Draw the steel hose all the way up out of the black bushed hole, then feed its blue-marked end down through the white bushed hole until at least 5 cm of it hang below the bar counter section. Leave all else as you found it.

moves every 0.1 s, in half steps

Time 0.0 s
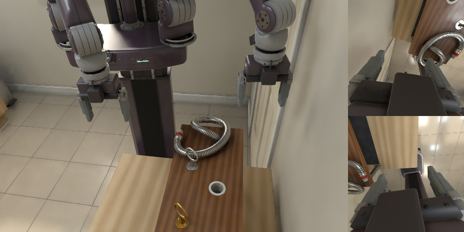C540 R447623397500600501400499507094e424521445 L551616395501600500400501507094e522514441

R498498503 L498498503500500500497
L491502506498496499500
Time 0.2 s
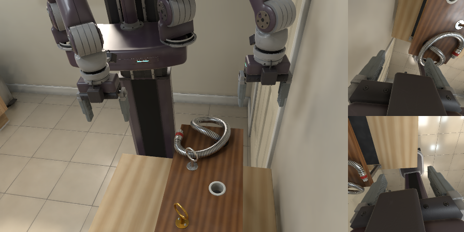C540 R447623397499600501400499507094e424521445 L551616395501600500400501507091e522514441

L480506508494488498495
L465512512491480496500
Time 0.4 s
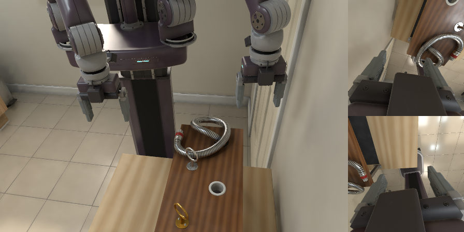C540 R447623397499600501400499507094e424521445 L549617396502600497400502501086e521513442

L450518516489472495494
L442524520486466495500
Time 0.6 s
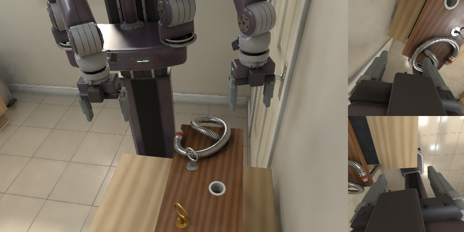C540 R447623397499600501400499507094e424521445 L543619397504600494401504490080e518512443

L441524522486464495494
L441524522486464495500
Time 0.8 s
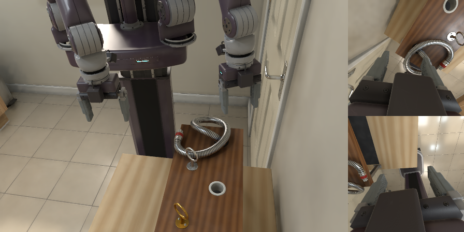C540 R447623397499600501400499507094e424521445 L537622399507599489403505477074e515510445

L442526520486464495495
L444526522485464494500
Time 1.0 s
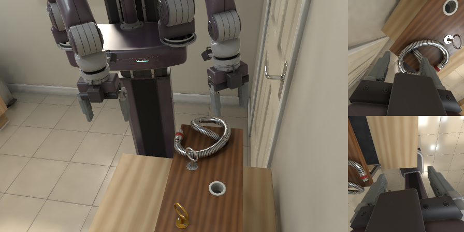C540 R447623397499600501400499507094e424521445 L531625401511598485407505464069e512510445

L444524522485464494494
L439522521485464497500
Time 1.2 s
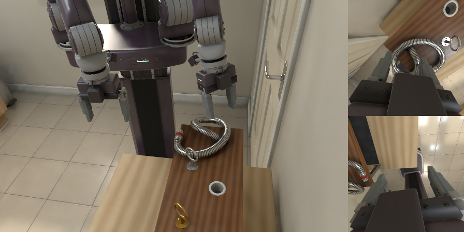C540 R447623397499600501400499507094e424521445 L526628403515597482412505453063e508510446

L439524521485464497495
L442526523485464494500
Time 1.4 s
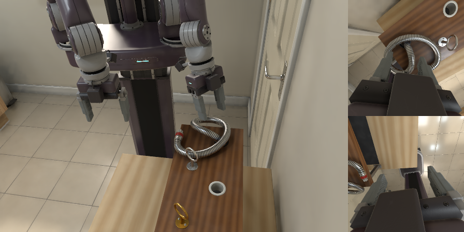C540 R447623397499600501400499507094e424521445 L519630404520596479419504442058e503513450

Re500498500 L447526524486466495500e462542544
Re501496498 L455520520488472496500e473530528
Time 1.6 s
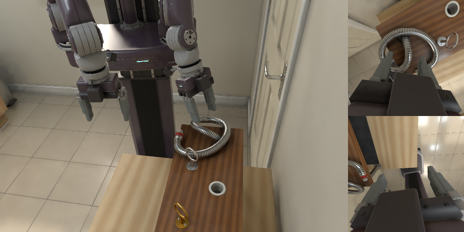C540 R446622397500600501400499507094e424520445 L514633407524594476426502432058e499518455

Re501496498 L468514514491480499500e483518515
L483508507494488501500
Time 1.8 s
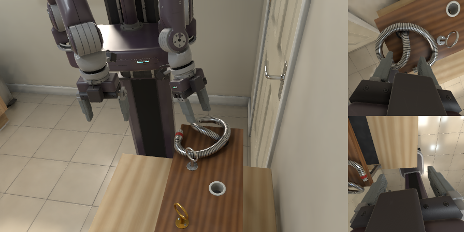C540 R446623397500600501400499507094e424520445 L511634407527593475431501428058e497520457

L494504505499494502497
L498500503500498500497
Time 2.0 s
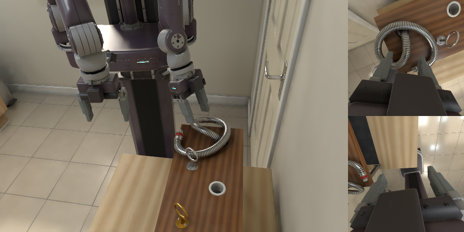C540 R447623397499600501400499507094e424520445 L511635407527593475432500427055e496521457

L499500504500500500497
hold
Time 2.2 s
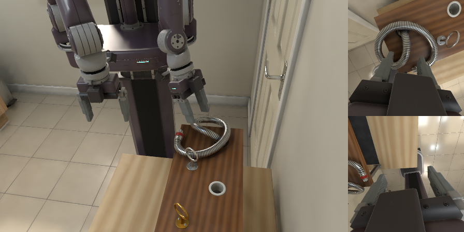C540 R447623397499600501400499507094e424520444 L511635408527593475432500427055e496521457

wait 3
L498498503
L497496505
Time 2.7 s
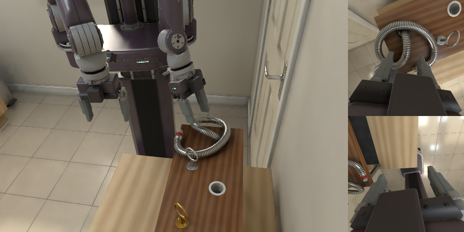C540 R447623397499600501400499507094e424520445 L511635408527593475432500427055e496521457

hold
hold
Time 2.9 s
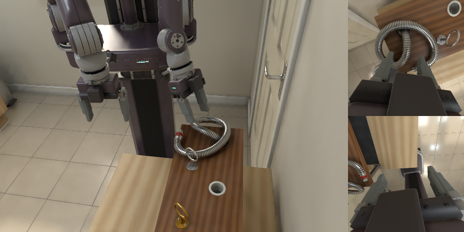C540 R447623397499600501400499507094e424520444 L510635408527593475432500427055e496521458

hold
L502512497
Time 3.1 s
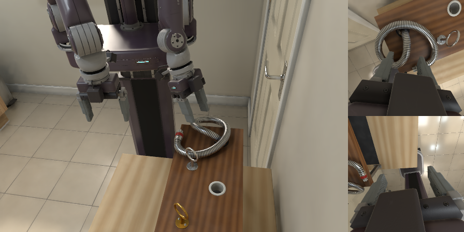C540 R447623397499600501400499507094e424520444 L510634408527593475432500427055e496521458

L507530493e503518468
L512544489502500501500
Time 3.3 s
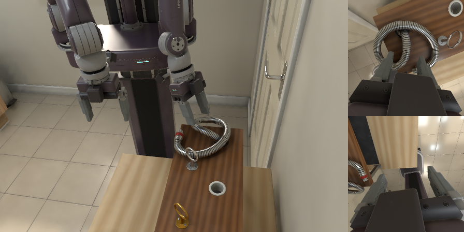C540 R447622397500600501400499507094e424520444 L511638407527593475432500427055e496523455

L514548488502500501497
Re500498500 L512546486e507540473
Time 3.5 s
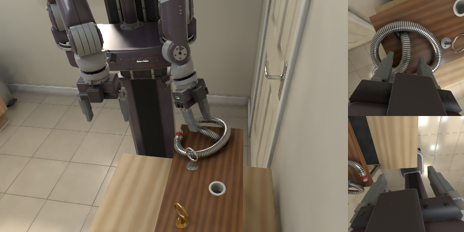C540 R447623397500600501400499507094e424520444 L513643405526594477432501427052e497526450

Re500496500 L510538490e505536479
Re501496498 L509532494e505532486
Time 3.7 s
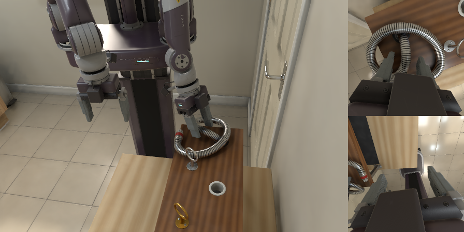C540 R447623397500600501400499507094e424519444 L514647404526594477432501427052e498530448

L506526495e503526492
Re499502502 L503514500e502516497
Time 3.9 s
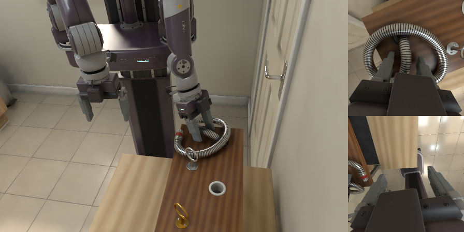C540 R447623397500600501400499507094e424519444 L515650403526594476432501427052e498533446

L499504502498500499497e500506500
L499496502
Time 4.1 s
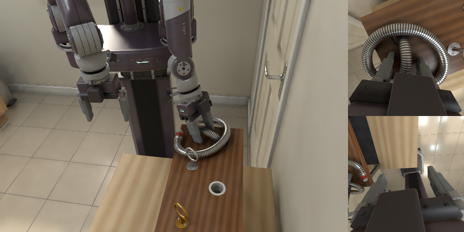C540 R447622397500600501400499507094e424519444 L515651403526594476432500427050e498534447

L499498502500500500460
L499498502500500500460
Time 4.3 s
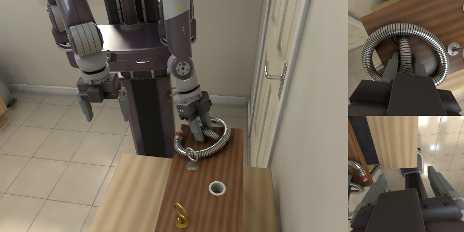C540 R447623397499600501400499507094e424520444 L515651403526593476432500427023e498534446

L499498502500500500477
hold
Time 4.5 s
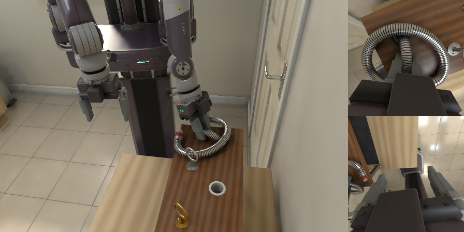C540 R447623397499600501400499507094e424520444 L515651404526593476432501427022e498534446

hold
hold
L497476500
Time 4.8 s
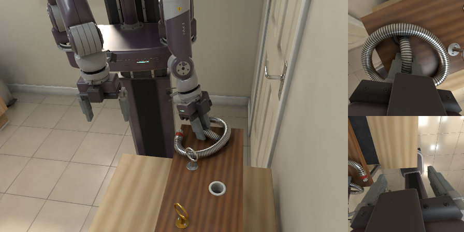C540 R447623397499600501400499507094e424520444 L515651403526594476432501427022e498534446

L497450500
L499424502
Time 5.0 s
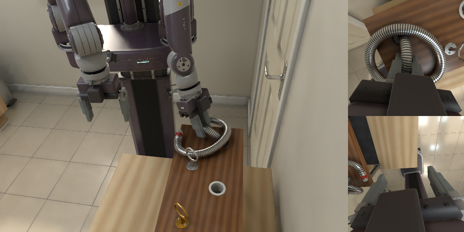C540 R447623397499600501400499507094e424520444 L515647403526594476432500427022e498530447

L498406503
L498398503
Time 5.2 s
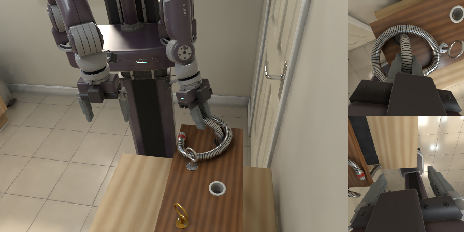C540 R447623397499600501400499507094e424520444 L515637403526594476432500427022e498522450

L499400502
L499400502
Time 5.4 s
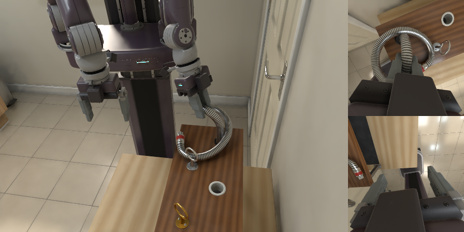C540 R447623397499600501400499507094e424520444 L515627403526593476432500427022e498514454

L499402502
L498404503
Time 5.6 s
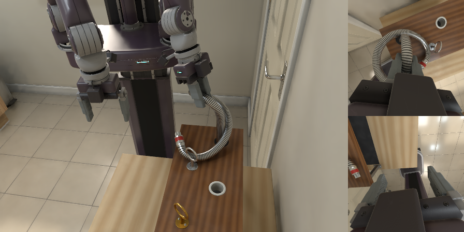C540 R447623397499600501400499507094e424520444 L515617403526593476432500427022e498507459

L498408503500500500500
L498424503
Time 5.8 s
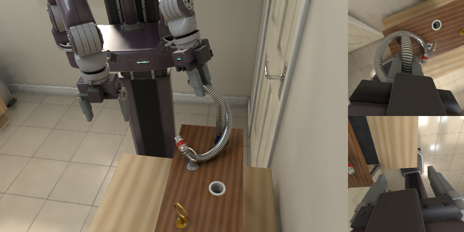C540 R447623397499600501400499507094e424520444 L515608403526593475432500427022e498503466

L498444503
L499468502
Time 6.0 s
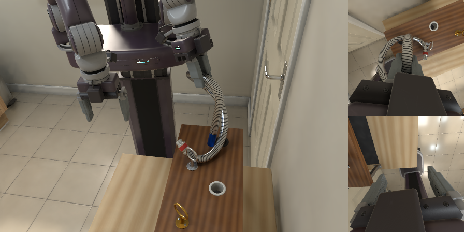C540 R447623397499600501400499507094e424520444 L515602403526593476432500427021e498502470

L497486500500500500500
hold
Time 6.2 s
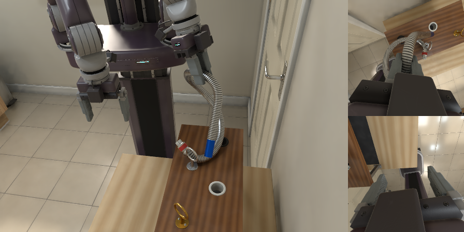C540 R447623397499600501400499507094e424520444 L515601403526593476432500427021e498502470

L498498503
hold
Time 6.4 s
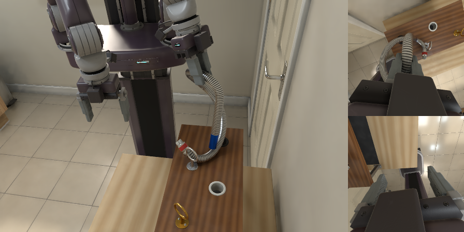C540 R447623397499600501400499507094e424520444 L515601403526594476432500427021e498502470

hold
hold
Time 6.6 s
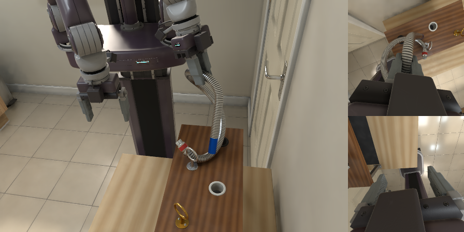C540 R447623397499600501400499507094e424520444 L515601403526593476432500427021e498502470

hold
hold
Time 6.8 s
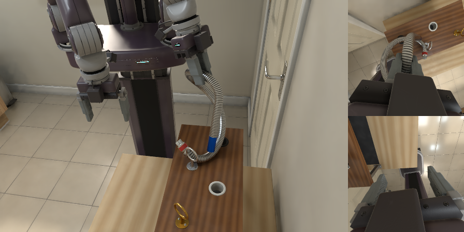C540 R447623397499600501400499507094e424520444 L515601403526593476432500427021e498502470

hold
hold
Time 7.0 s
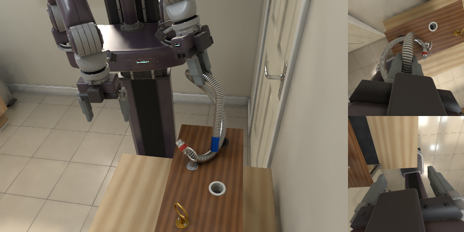C540 R447623397499600501400499507094e424520444 L515601403526594476432500427021e498502470

hold
hold
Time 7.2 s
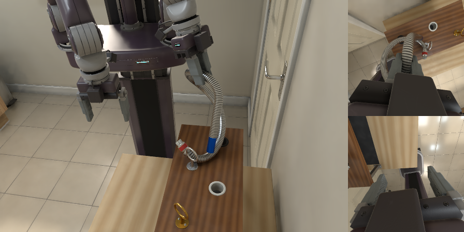C540 R447623397499600501400499507094e424520444 L515601403526593476432500427021e498502470

hold
hold
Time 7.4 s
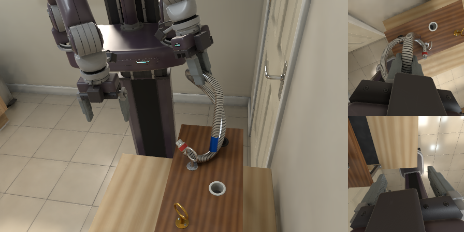C540 R447623397499600501400499507094e424520444 L515601403526593476432500427021e498502470

hold
hold
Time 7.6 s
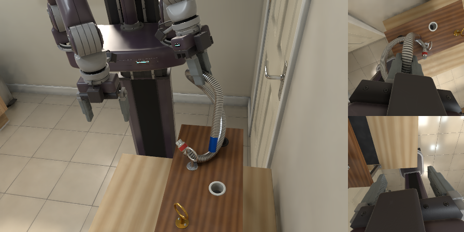C540 R447623397499600501400499507094e424520444 L515601403526594476432500427021e498502470

hold
L497496500
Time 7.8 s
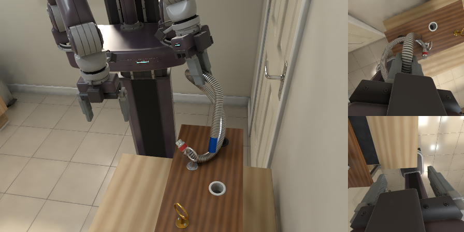C540 R447623397499600501400499507094e424520444 L515601403526593476432500427021e498502470

L495496487501500498500
L491498472503500495500
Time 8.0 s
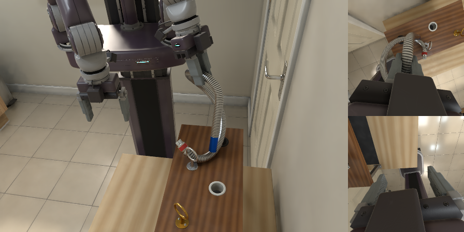C540 R447623397499600501400499507094e424520444 L515601402526594476432501427021e498502469

L485500455506500495500
L480502442507500493500
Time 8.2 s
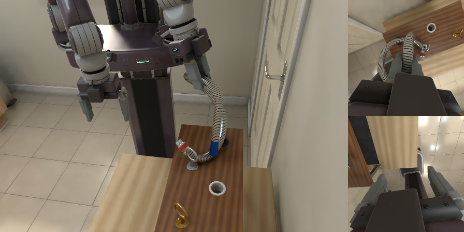C540 R447623397499600501400499507094e424520444 L513601398528594479432504427021e497503463

L478502431508500491500
L477500428507500490500
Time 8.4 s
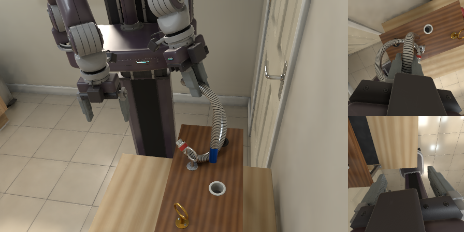C540 R447623397499600501400499507094e424520444 L511602390531594482432509427021e496505455

L477500428507500490500
L476500430506500492500
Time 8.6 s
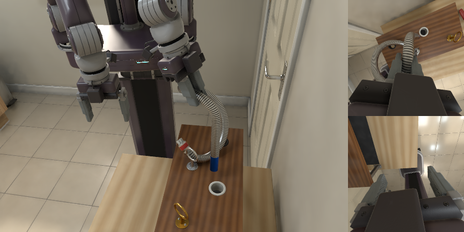C540 R447623397499600501400499507094e424520444 L509602382534593486433514427021e494508447

L479500436506502492500
L482500446505502493500
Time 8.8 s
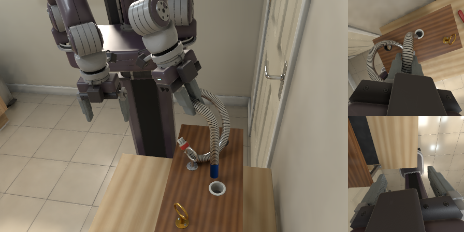C540 R447623397499600501400499507094e424519444 L507603375536592489433517428021e492512440

L484498460502500494500
L489498473501500496500
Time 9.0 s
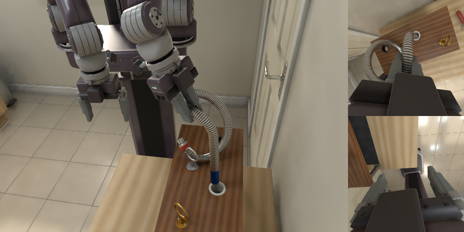C540 R447623397499600501400499507094e424519444 L506603370538592490433520428021e491515436

hold
L497496498
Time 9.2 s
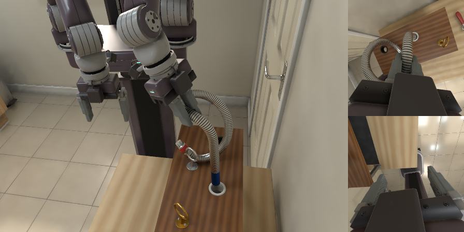C540 R446623397499600501400499507094e424519444 L505603368539592490433521428021e490516434

hold
hold
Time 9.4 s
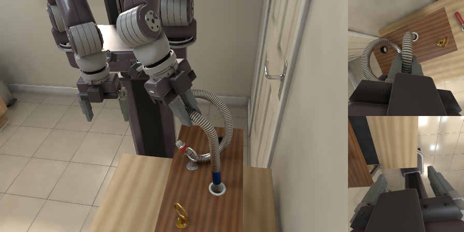C540 R447623397499600501400499507094e424519444 L505603368539592490433521428022e490516434

hold
hold
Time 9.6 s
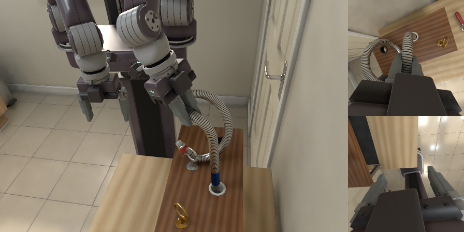C540 R447623397499600501400499507094e424519444 L505603368539592490433521428021e490516434

hold
L500506500
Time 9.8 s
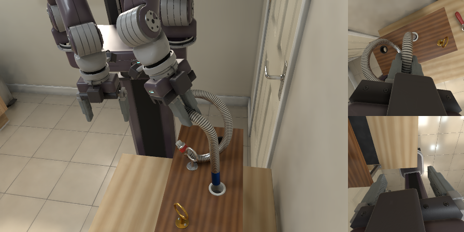C540 R447623397499600501400499507094e424519444 L505603368539592490433521428022e490516434

L501514496
L497520493
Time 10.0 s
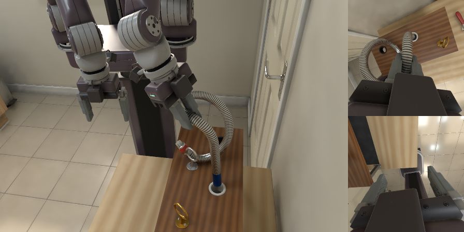C540 R447623397499600501400499507094e424519444 L506606368539592490433521428022e490517433

L495520494
L493524495
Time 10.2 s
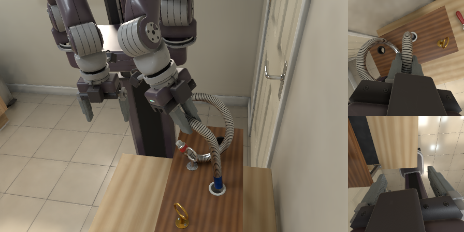C540 R447623397499600501400499507094e424519444 L505608367539592490433521428022e490518432

L496528495
L498536496
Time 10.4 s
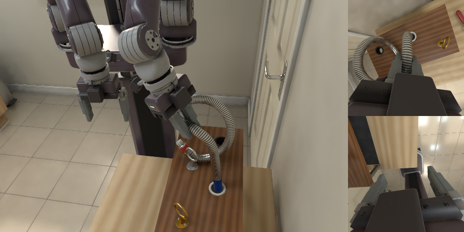C540 R447623397499600501400499507094e424519444 L505612366539592490433521428022e490520430

L501544496
L504552491496500502500
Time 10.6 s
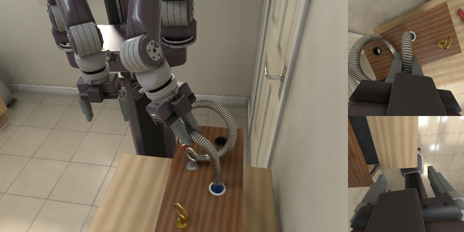C540 R447623397499600501400499507094e424519444 L505617365539592490433521428022e489522428

L505560486493500503500
L505564482491500506500
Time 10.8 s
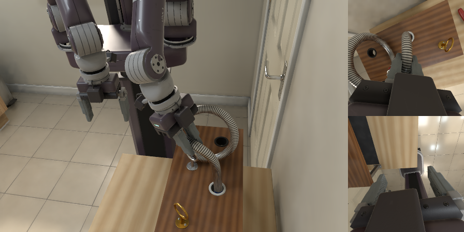C540 R447623397500600501400499507094e424519444 L506624363538592488433518428022e490526425

L507566480490502508500
L507566480490502508500
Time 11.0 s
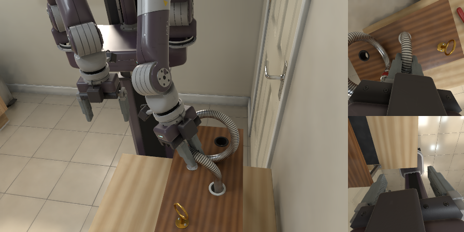C540 R447623397500600501400499507094e424519444 L507631361535593485432514428022e490530421

L506564485491500506500
L504560491
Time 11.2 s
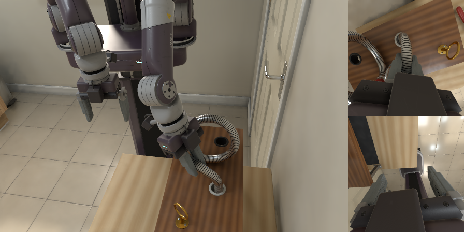C540 R447623397500600501400499507094e424519444 L507638359533593483433511427022e491534418

L500554497
L499544502
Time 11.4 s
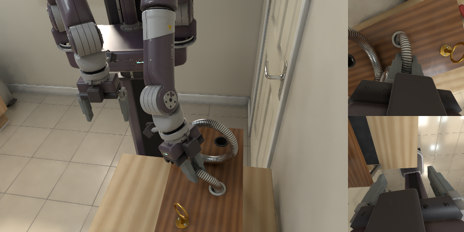C540 R446623397500600501400499507094e424519444 L507644359533593483433511427022e491538416

L500532500
L502516501
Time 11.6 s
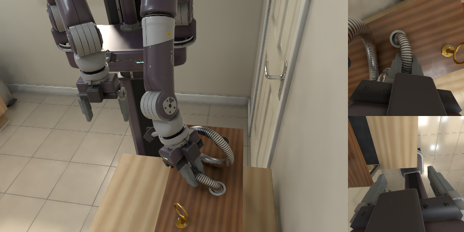C540 R446623397500600501400500507094e424519444 L507647359533593483432510427022e491540415

L502506504
hold
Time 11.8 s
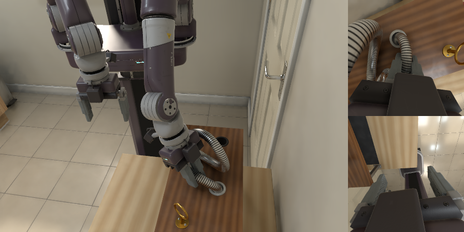C540 R446623397500600501400499507094e424519444 L507647359533593483432510427022e491541415

hold
hold
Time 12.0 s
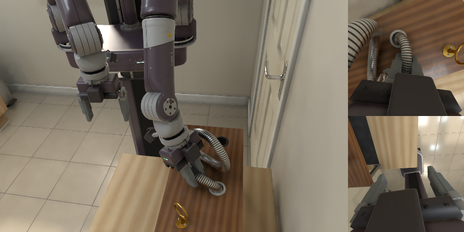C540 R446623397500600501400499507094e424519444 L507647359533593483432510427022e491541415

L502500501500500500520
hold
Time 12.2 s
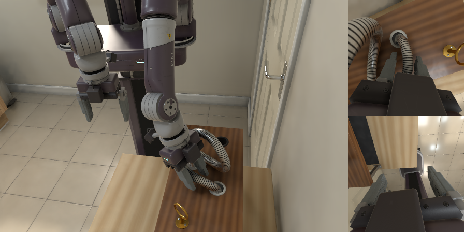C540 R446623397500600501400499507094e424519444 L507647359533593483432510427042e491541415

hold
hold
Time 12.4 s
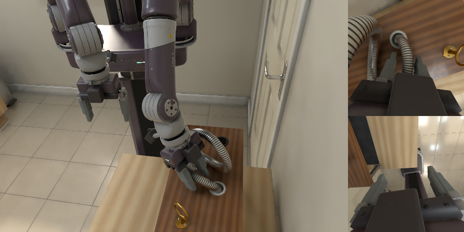C540 R447623397499600501400499507094e424519444 L508648359533593483432510427042e491541415

L498492503
L493476507
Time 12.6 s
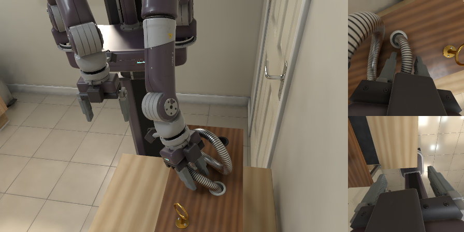C540 R447623397499600501400499507094e424519444 L507647359533593483432510427042e491541415

L485456511500500500516
L478430514
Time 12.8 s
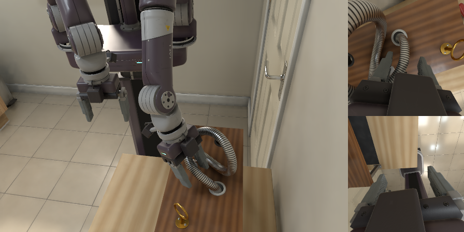C540 R447623397499600501400499507094e424519444 L506642360533593483432510427058e491537417

L477412516500500500525
L478402514
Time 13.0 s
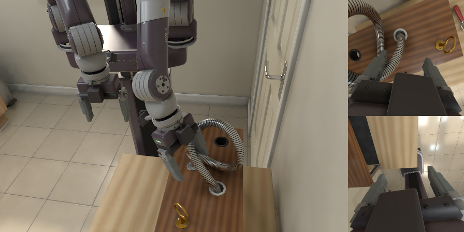C540 R447623397499600501400499507094e424519444 L504635361533593482432510427084e490532421

L479406512503500500510
L486426510503500500500
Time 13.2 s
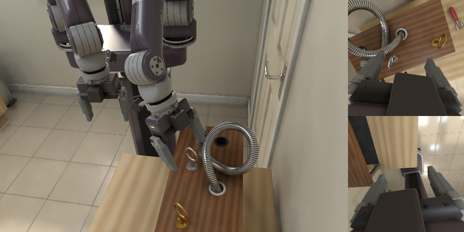C540 R447622397499600501400499507094e424519444 L502625362533593482432510427094e489526425

L493450507
L497476505
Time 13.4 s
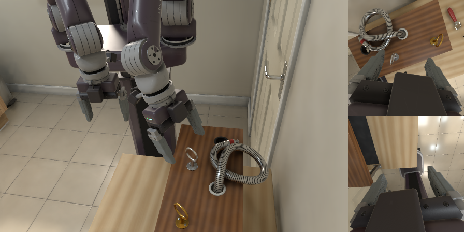C540 R446623397500600501400499507094e424519444 L501619363533593483432510428094e489523427

hold
hold
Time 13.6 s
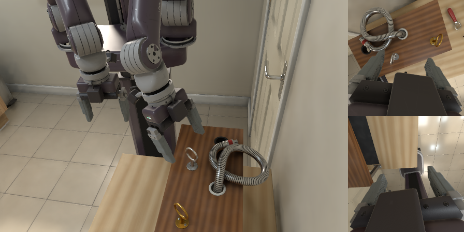C540 R447623397499600501400499507094e424520444 L501618363533593483432511427094e489523428

hold
L498496503
hold
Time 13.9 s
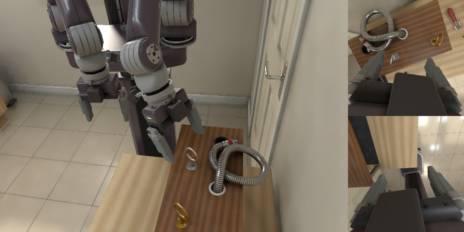C540 R447623397500600501400499507094e424519444 L501618363533593483432511427094e489523428

hold
hold
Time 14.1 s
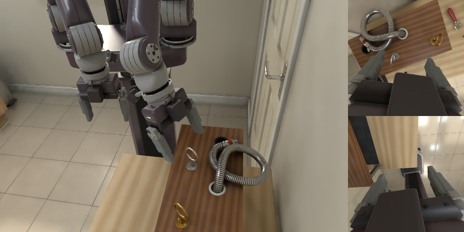C540 R447623397500600501400499507094e424519444 L501618363533593483432511427094e489523428

hold
hold
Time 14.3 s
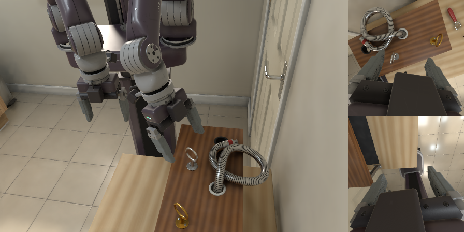C540 R447623397500600501400499507094e424519444 L501618363533593483432511427094e489523428

hold
hold
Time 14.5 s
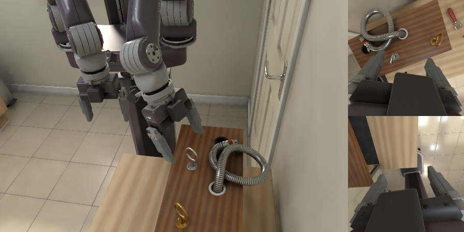C540 R447623397499600501400499507094e424519444 L501618363533593483432511427094e489523428

hold
hold
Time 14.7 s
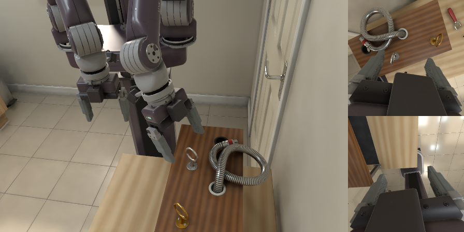C540 R447623397500600501400499507094e424519444 L501618363533593483432511427094e489523428

done
